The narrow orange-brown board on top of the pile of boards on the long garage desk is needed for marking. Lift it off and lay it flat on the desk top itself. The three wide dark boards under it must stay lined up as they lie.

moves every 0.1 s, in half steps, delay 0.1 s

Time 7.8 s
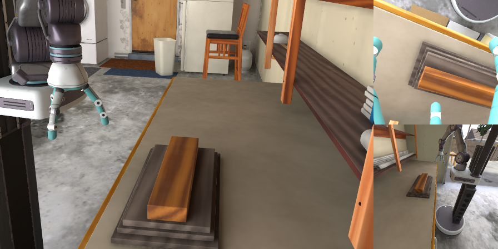C520 R438568434500600500523500597119t500431623i559534623m441534623e414479475

hold
Rt500497499i503502499m497502499
Rt500487494i511506494m489506494
Rt500476485i521512485m479512485
Rt500472479i525514479m475514479
Rt500479481i520512480m480512480
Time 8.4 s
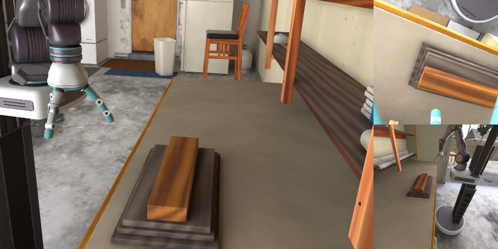C520 R438568434500600500524500597119t500410611i577544612m423544612e414479475

hold
hold
hold
hold
hold
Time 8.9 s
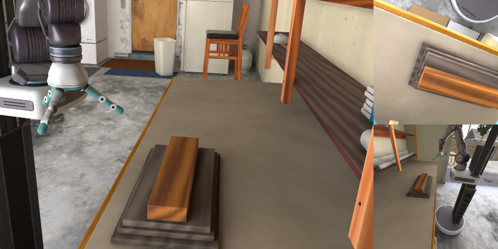C520 R438568434500600500524500597119t500400601i587550600m413550600e414479475

R500504500
R500516500e500516500
R500532500e500534500
R500546500e500544500
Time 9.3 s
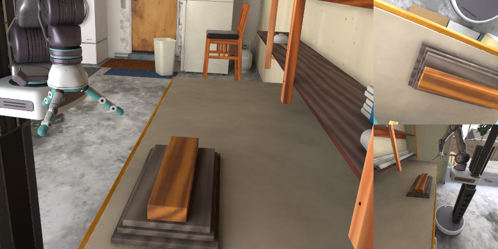C520 R438571434500600500523500597119t500400601i587550600m413550600e415483474

R500554500e503546495
R500548500e501544498
R499540498e500542500
R500538500e498540501
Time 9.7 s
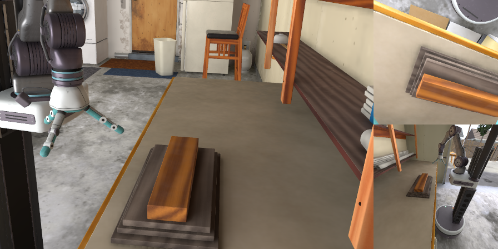C520 R438582434500600500523500597119t500400601i587550600m413550600e415493474

R500540500e500540500
R500538500e500540500
R500532500e497538503
R500520500e495530506
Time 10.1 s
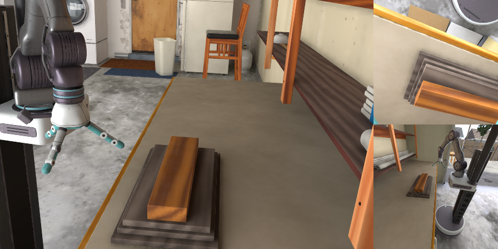C520 R438590434500600500524500597119t500400601i587550600m413550600e415501474

hold
hold
hold
hold
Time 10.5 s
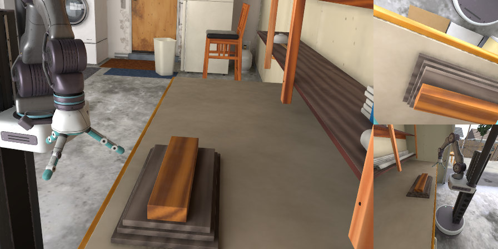C520 R438591434500600500524500597119t500400601i587550600m413550600e414503475

hold
R507502508500506500500t500504504i490494510m510494510
R516504518500510500500t500510507i489494510m511494510
R533506532500512500500t500509506
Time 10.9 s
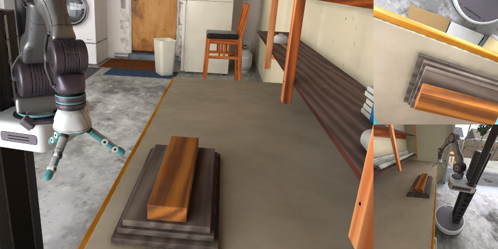C520 R440592436500600500527500596119t500406607i581547608m419547608e415503476

R547508544500512500500t500505502
R560510559501512502500
R566510568501514502500t500498496
R572512572500514500500t500494495i497498503m503498503
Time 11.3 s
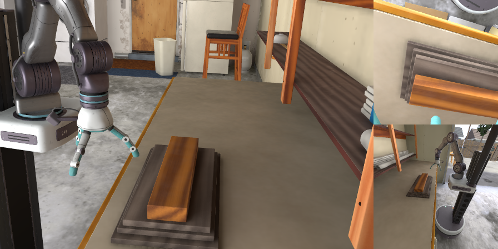C520 R452594448500600500536500593119t500412610i575543612m425543612e421503480

R572512572500512500500t500505503i487493508m513493508
R572512572500512500500t500501500i502501499m498501499
R572514572500512500500
R571516570500512500500
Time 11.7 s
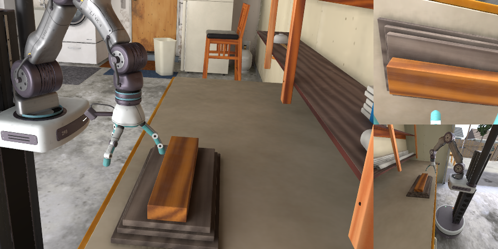C520 R468597464499600500545500589119t500413611i573542614m427542614e430505487

R571518570500514500500
R571522568500514500500
R568528567500512500500
R557532558499512498500
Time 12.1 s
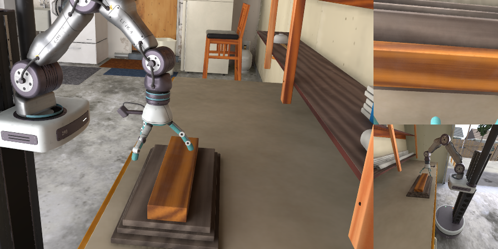C520 R483602479499600500554500584119t500412610i576544611m424544611e441510493

R542536544499512498500
R526532525
R512524511
R502512501
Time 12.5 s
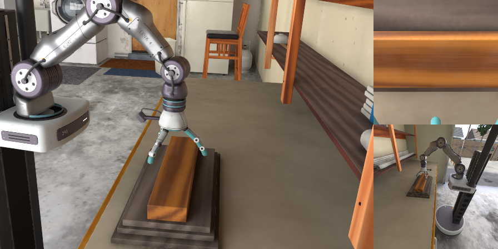C520 R490608486499600500558500581119t500412610i576544611m424544611e448516496

R498504499
hold
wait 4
R497498497
hold
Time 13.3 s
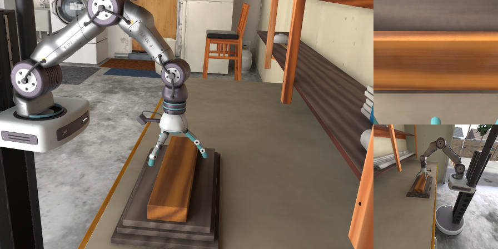C520 R490609486499600500558500582119t500412610i576544611m424544611e448516496

hold
hold
R496508499
R493520498
R491534498
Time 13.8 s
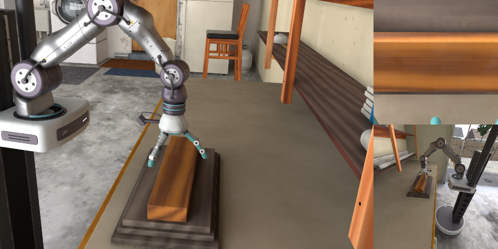C520 R489611486499600500558500582119t500412610i576544611m424544611e448517496

R491544498
R494540500
R496526499
R496512499
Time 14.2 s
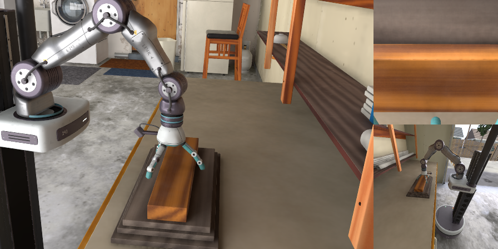C520 R488619486499600500558500582119t500412610i576544611m424544611e451521495

hold
hold
Rt500506505i495497503m505497503
R499500498t500512509i490494507m510494507
Rt500512508i490494507m510494507
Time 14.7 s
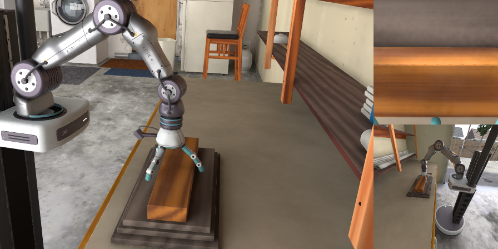C520 R488620486499600500558500582119t500415612i574543612m426543612e452521495

Rt500512508i489494508m511494508
Rt500510506i490494507m510495507
R498498499t500508504i491495505m509495505
Rt500508502i490494503m499501499
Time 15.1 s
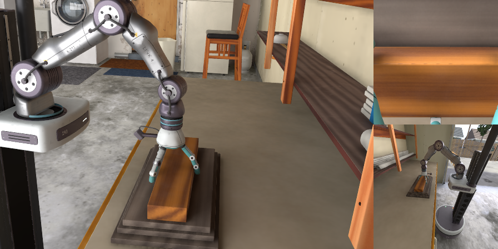C520 R489620486499600500558500582119t500429622i562536621m436537620e452521495

Rt500507501i491495501
Rt500505500i490494500
Rt500504500i496497500
Rt500507500i501500500
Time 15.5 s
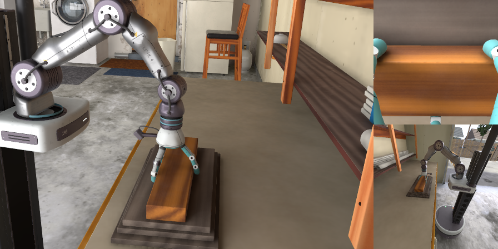C520 R488620486499600500558500582118t500437623i552530623m435538619e452521495

Rt500504502i492495502m507496504
Rt500514503i475486501m524486508
Rt500525502i461477495m539478507
Rt500528500i461477492m542476505
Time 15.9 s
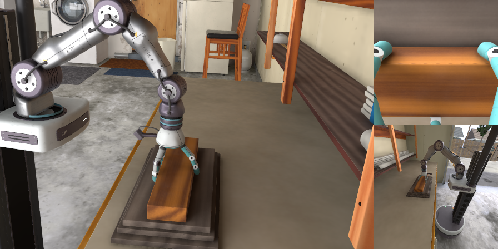C520 R488619486499600500558500582107t500445625i545526624m437536620e452521495

hold
Rm542476506
hold
Ri470483492
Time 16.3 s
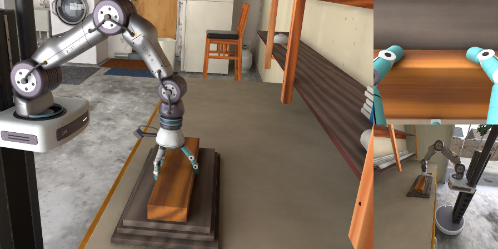C520 R488620486498600500558501582097t500454626i538522624m435537619e452521495

hold
R503496497
R503490497
R501484498
R499476498
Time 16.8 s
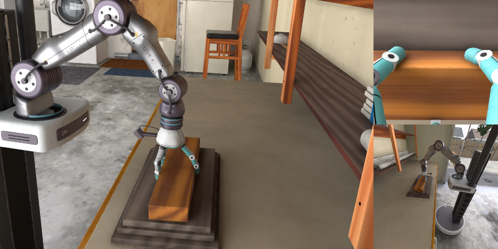C520 R488619486498600500558501582094t500457626i536521625m434538618e451520495

R498462499t500510500i476486494m541476509
R498454499t500505500i482489496m536479510
R499454498t500501500i486492498m531482510
R499466498t500497500i492495499m526485510
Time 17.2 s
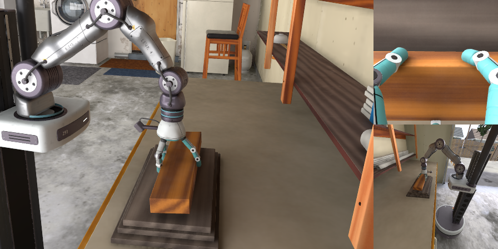C520 R488612486499600500558501582093t500457626i534520625m433539617e448516496

R498482499t500494500i495497499m522487509
Rt500494500i497498500m519489509
Rt500501500i492495499m524486509
Rt500513500i480489496m533481508
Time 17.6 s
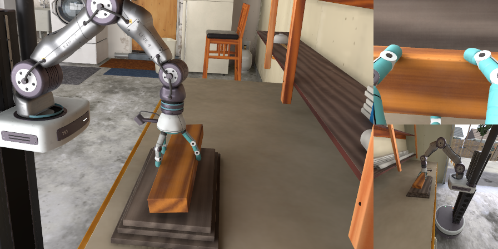C520 R488609486499600500558500582091t500450626i534520625m442533623e447515496

R498504499t500494497i515509498m505497499
hold
Rm491505496
hold
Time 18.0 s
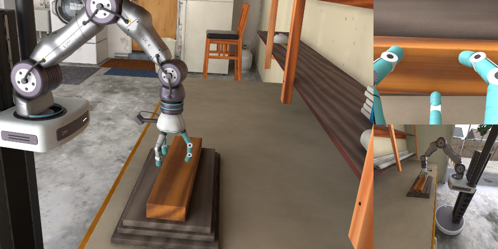C520 R488609486499600500558500582088t500448624i541524624m455526625e447515496

hold
hold
hold
R501500502501502504500t500495500i505503500m496502500
R504500507502504508500t500486499i515509498m486508498
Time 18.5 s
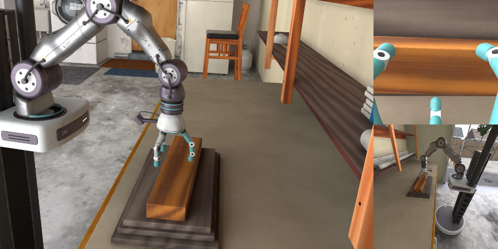C520 R488609486499600500558500581097t500445623i548528623m452528623e447516496

R507500508502504508500t500475493i521512493m479512493
R504500507502504508500t500490498i502501500m498501500
R501498504t500494498i505503498m495503498
Rt500488493i512507492m488507492
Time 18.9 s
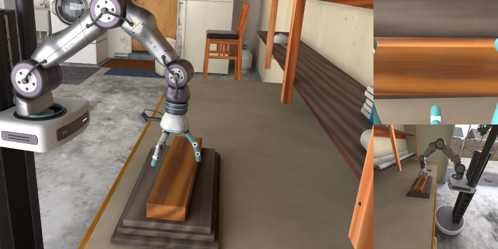C520 R490609488493600501560503580119t500426620i561535621m439535621e450518497

Rt500485490i516509490m484509490
hold
hold
hold
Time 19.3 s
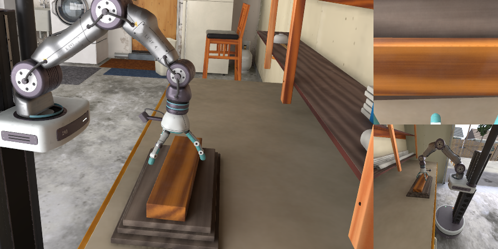C520 R490609488493600501560503580119t500413611i575543612m425543613e450518497

hold
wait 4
R498508499
R498520499
R498536499
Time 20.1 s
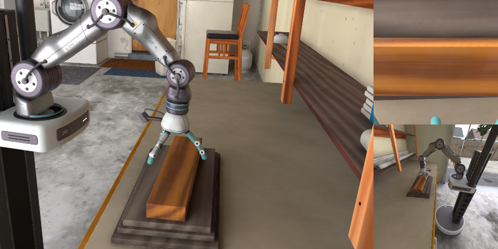C520 R490611488493600501560503580119t500412610i576544611m424544611e450519496

R497546497
R497542497
R498528499
hold
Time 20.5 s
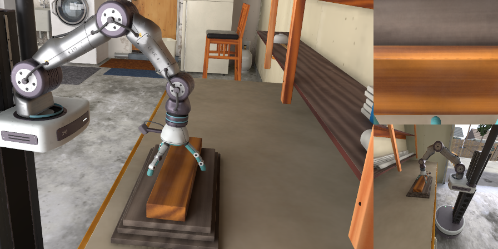C520 R490619488493600502560503580119t500412610i576544611m424544611e454524496

R498502499
hold
Rt500514509i490494507m510494507
Rt500514510
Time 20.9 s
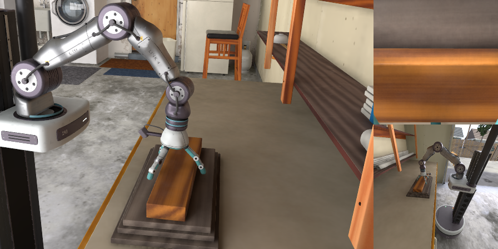C520 R490620488493600501560503580119t500414612i575543612m425543612e454524496

Rt500513509i491495507m509495507
Rt500510506i489494507m510494507
Rt500509504i490494506m510494506
Rt500508502i490494504m499500499
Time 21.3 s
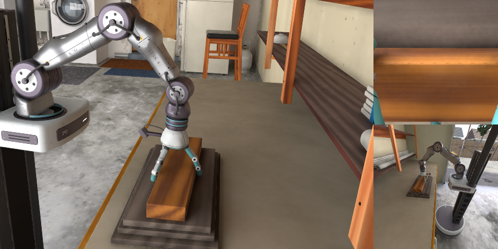C520 R490620488493600501560503580119t500430622i562536621m435538620e454524496

Rt500507501i491495502
Ri489494501
Rt500503500i495497500
Rt500503500i496498500
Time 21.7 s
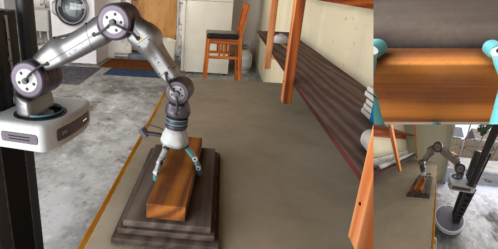C520 R490620488493600501560503580119t500437623i551529623m432539617e454524496

Rt500507500i499500500
Rt500508503i485491502m513492507
Rt500519503i470483499m529484509
Rt500527502i460477493m540477507
Rm539478507
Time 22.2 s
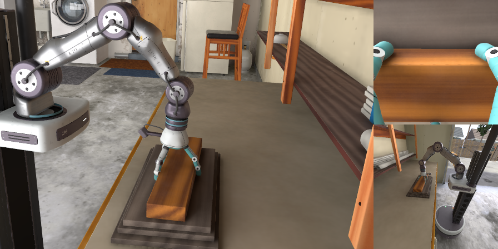C520 R489620488493600501560503580105t500447626i544525624m436537619e454524496

Ri467481493m538478507
hold
hold
hold
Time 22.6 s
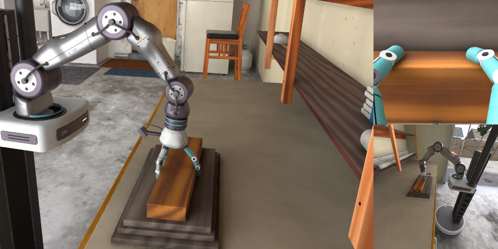C520 R489620488492600502560503580097t500454626i538522625m434538617e454524496

R502496499
R500492500
R499486498
R498476499
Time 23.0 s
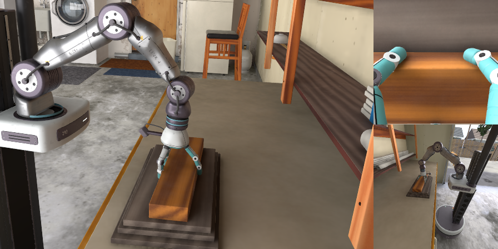C520 R490620488492600502560503580093t500457627i535520625m433538617e454523496

R498462499t500510499i476486493m539478509
R498452499t500503500i484491496m533481510
R499452498t500496500i492495498m524486509
R499464498t500491500i499499500m518490508
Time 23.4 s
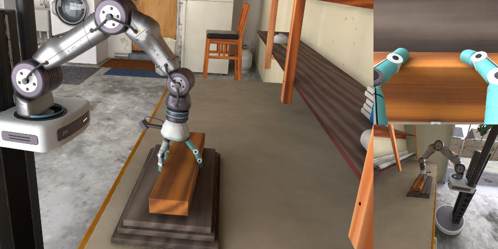C520 R489612488492600502560503580092t500459627i533519625m432539617e450519496

R499480498t500488499i503502500m513493507
Rt500490499i504502500m511494506
R496504499t500503500i492495498m521488508
Rt500497497i512507498m510494501
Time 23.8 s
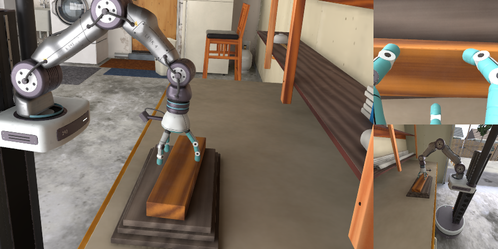C520 R490609488493600501560503580094t500446626i536521625m443533623e450518497

hold
hold
hold
R500498500499502498500t500497499i505503499m497502499
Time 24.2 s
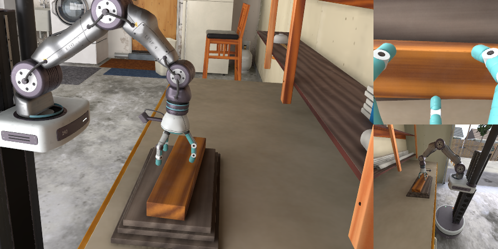C520 R490610488493600501560503580095t500445623i546527624m453527624e450518497

R504498501499504498500t500486499i514508499m487508499
R506500500499504498500t500475494i522513493m478513493
R504500499499504498500t500489498i502501500m498501500
R502500499499504498500t500494498i505503498m495503498
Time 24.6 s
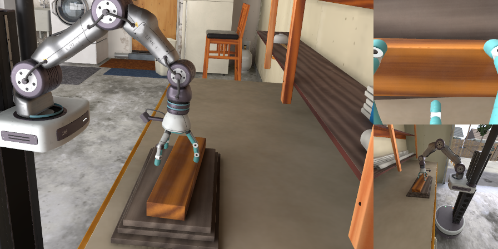C520 R491610488494600501562503578119t500427621i562536621m438536621e450518497

Rt500490493i511507492m489506492
R498498499t500484489i517510489m483510489
Rt500488491
hold
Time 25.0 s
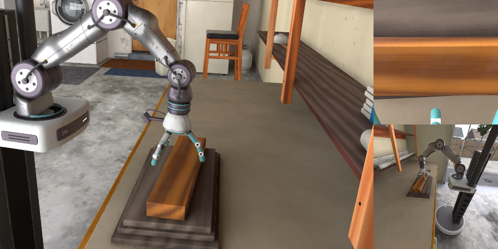C520 R491610488495600501564502577119t500415613i572541614m428541615e450518497

hold
hold
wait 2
R498508499
R498520499
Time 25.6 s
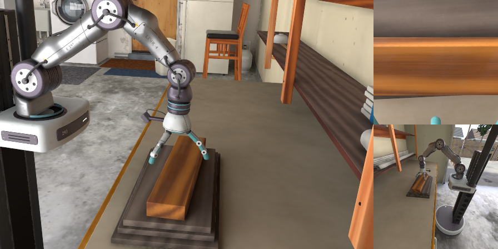C520 R491610488495600501564502577119t500412610i575543612m424544611e450519497

R498534499
R498542499
R498536499
R498524499
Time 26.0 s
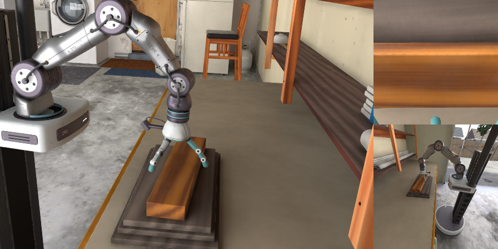C520 R491617488495600501564503577119t500412610i575543612m424544611e453523496

R498512499
hold
hold
Rt500506505i495497504m505497504
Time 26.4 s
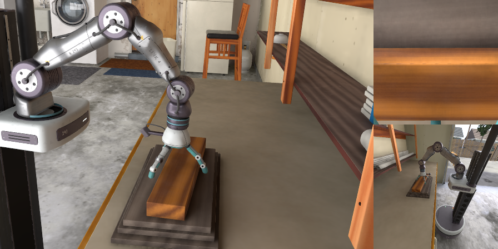C520 R491620488495600501564502577119t500412610i575543612m424544611e454524496

Rt500512509i489494508m511494508
Rt500512509
Rt500512508i489494508m511494508
Rt500510506i490494506m510494506
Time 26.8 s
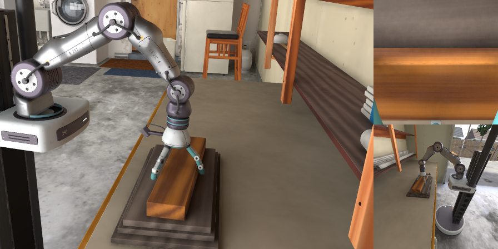C520 R491620488495600501564502577119t500425620i565538619m434538619e454524496

Rt500510503i490494504m499500499
Rt500508501i490494502
Rt500506500i489493500m498501498
Ri489494500
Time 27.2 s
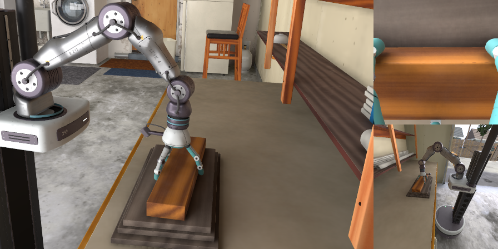C520 R491620488495600501564502577119t500436623i553531623m433538618e454524496

Rt500503500i490494500m499501499
Rt500507500i495497500m498501499
Rt500509500i495497500
Rt500508500i495497500
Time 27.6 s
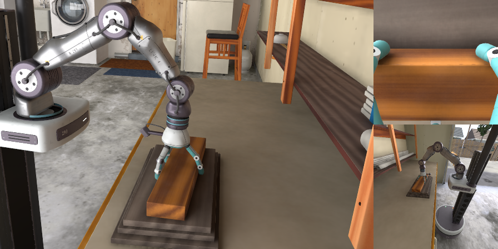C520 R491620489495600501563502577113t500443623i547527623m432539617e454524496

Rt500506500
Rt500505500
Rt500505500i496498501
Rt500498501i493496501m505497503
Rt500505502i482490500m515491507
Rt500513501i473485497m524486509
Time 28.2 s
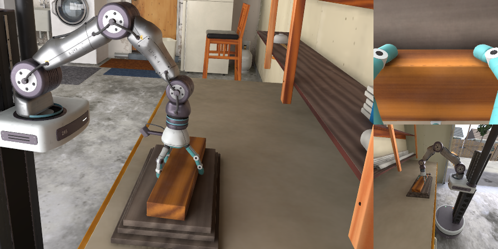C520 R491620489495600501563503577107t500447624i544526623m434538618e454524496

Rt500516501i472484496m525485509
Rt500514500i474485495m525486508
hold
hold
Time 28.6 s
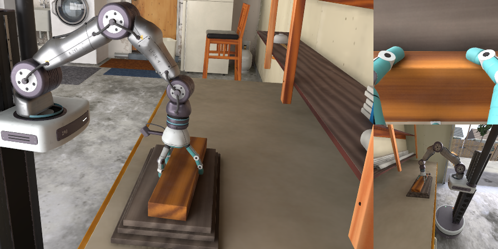C520 R491620488495600501563503577096t500455625i537521623m433539617e454524496

Ri479488496
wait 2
R498498499
R498496499
R499494498
R499490498
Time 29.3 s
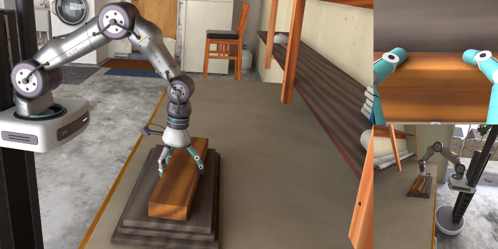C520 R491619488494600501563503577094t500457625i535520623m432539617e454524496

R498486499
R498484499
R498484499
R499484498
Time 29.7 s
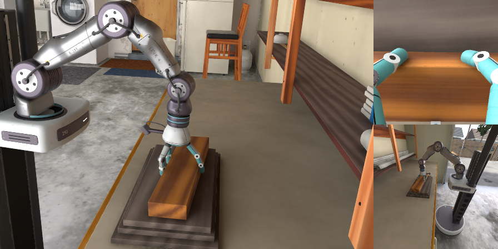C520 R491618488494600501563503577092t500458625i533519623m432539617e453522496

R499488498
R499486498
hold
hold
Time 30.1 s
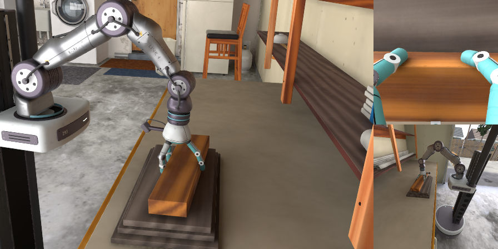C520 R491616488494600501564503577092t500458625i533519623m432539617e452522496

R498490499
R498484499
R498474499
R498468499
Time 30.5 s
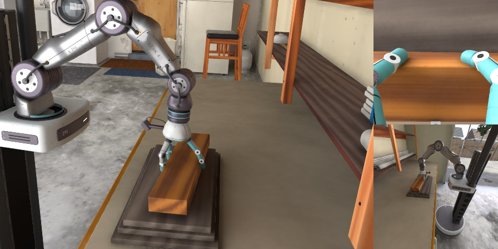C520 R491614488494600501564503577092t500458625i533519623m432539617e452520497

R498470499
R498478499
hold
hold
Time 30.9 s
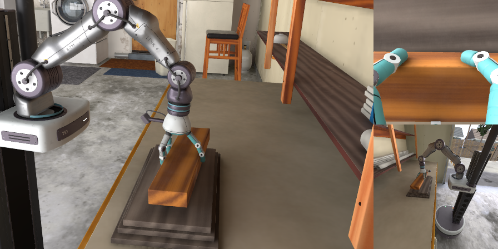C520 R491610488494600501564503577092t500458625i533519623m432539617e450518497

hold
R496494507499498496500
R495494518
R492492536499498496500
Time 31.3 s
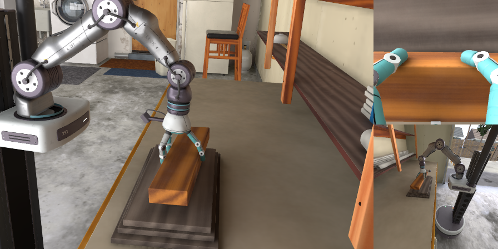C520 R491610490495600501563502578092t500458625i533519623m432539617e450518498

R491494553
R488494572499498496500
R485494588
R483494597499498498500
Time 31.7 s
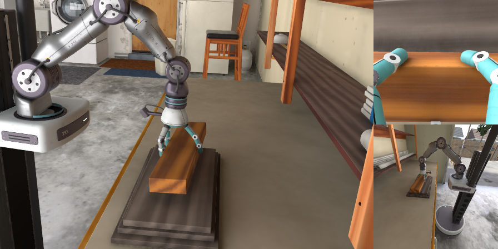C520 R489610506496600500562502578092t500458625i533519623m432539617e448515507

R483494601499498498500
R483494603499498496500
R483494603
R483494603499498496500
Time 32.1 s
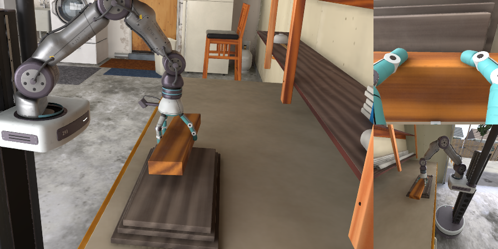C520 R485610529497600499561502579092t500458625i533519623m432539617e446514520

R483494603
R484494605501498498500
R484494605501498496500
R484494605501498496500
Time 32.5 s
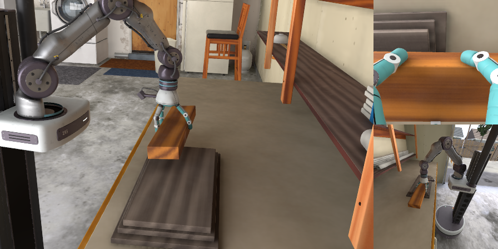C520 R482610552498600499560502580092t500458625i533519623m432539617e444516533

R483494603
R484494605501498498500
R484494605
R484494605503498495500
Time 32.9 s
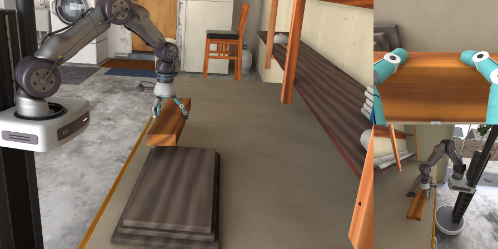C520 R479610575499600499559502581092t500458625i533519623m432539617e442522546

R484494605
R484498605501498498500
R485504603501498498500
R485520596503498497500
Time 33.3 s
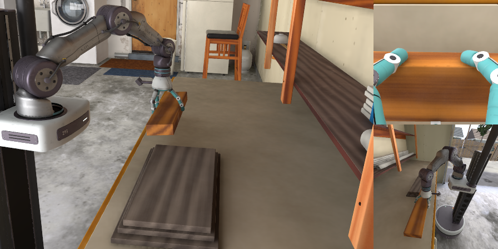C520 R476611598500600499558501582092t500458625i533519623m432539617e440533558

R487538583503498497500
R491554555
R495562525
R498552507
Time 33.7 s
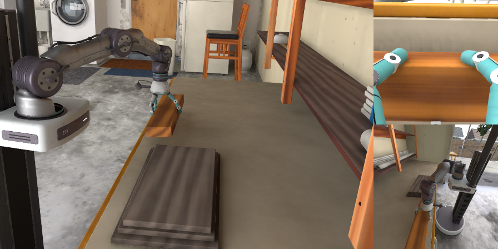C520 R474622611500600500557500582092t500458625i533519623m432539617e439551566

R499538498
R499522496
R499512496
R499502498
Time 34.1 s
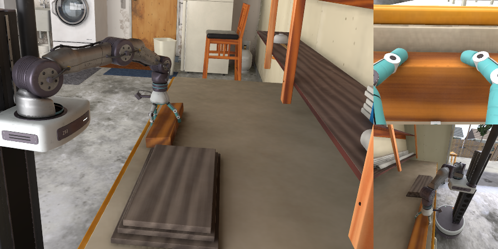C520 R474629611501600501557499582092t500458625i533519623m432539616e440555567

hold
R497502497
hold
hold
R497506497m527484510
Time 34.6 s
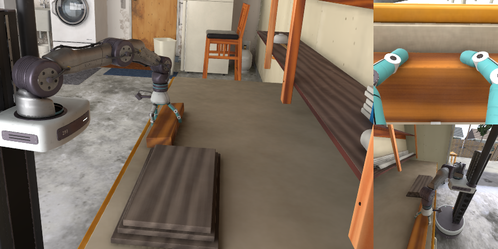C520 R474629611501600501557499582092t500459625i533519623m432540616e440556567

R499508496t500499500i492495499m525486509
R499506496t500487500i509505502m519489509
R499506496t500481499i520511501m516491508
R499506496t500479498i524514499m513492507
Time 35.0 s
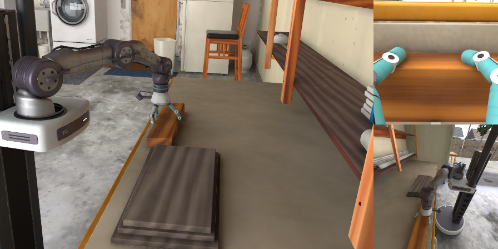C520 R475630611501600501557499582103t500448625i540523625m434538618e440557567

R499502496t500483497i521512496m514492507
R497500497t500479493i522513492m503498503
Rt500476487i516509492m496502499
Rt500482489i510506494m494504497
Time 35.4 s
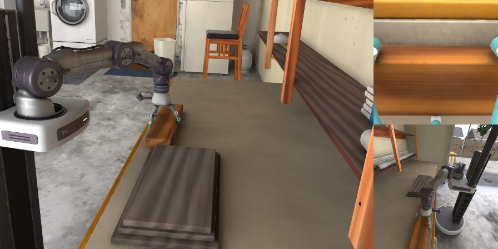C520 R475630611501600501557498582119t500423618i566538619m436537620e440558567

Rt500495497m494503496
Rt500503503m496503497
Rt500505504
hold
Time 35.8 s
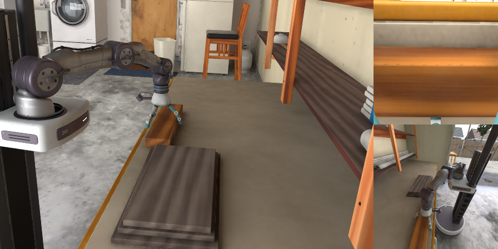C520 R475630611501600501557499582119t500418615i570540616m431540617e440558567

Rt500498497i503502497m496502496
R499488496t500493494i506504495m493504494
R499476496
R497456497
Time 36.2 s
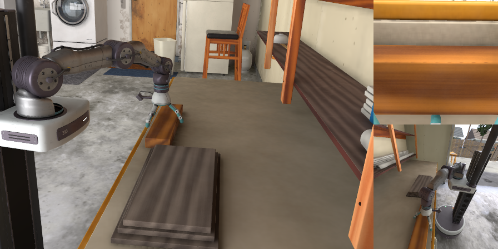C520 R475628611501600501557499582119t500414611i575543612m426543612e440557567

R496436495
R490422486
R482418476
R476426468
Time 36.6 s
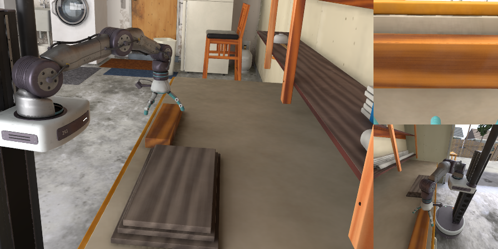C520 R473613609501600501557498582119t500412610i576544611m425543612e438542564

R473440466
R479458473
R486474481
hold
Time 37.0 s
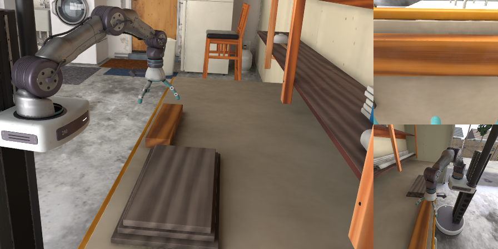C520 R469603603501600501557498582119t500412610i576544611m425543612e435529560

hold
hold
hold
R499498496
hold
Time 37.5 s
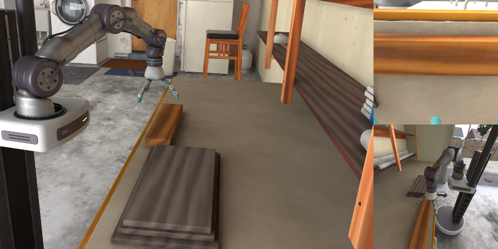C520 R469603603501600501557499582119t500412610i576544611m425543612e435529560

hold
hold
hold
hold
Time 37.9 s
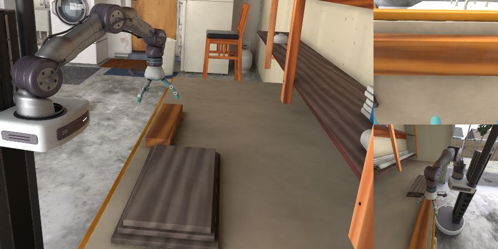C520 R469603603501600501557499582119t500412610i576544611m425543612e435528559

hold
hold
hold
hold
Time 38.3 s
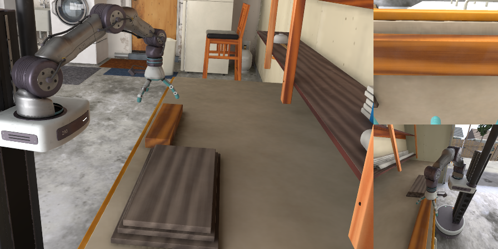C520 R469603603501600501557499582119t500412610i576544611m425543612e435528559

done
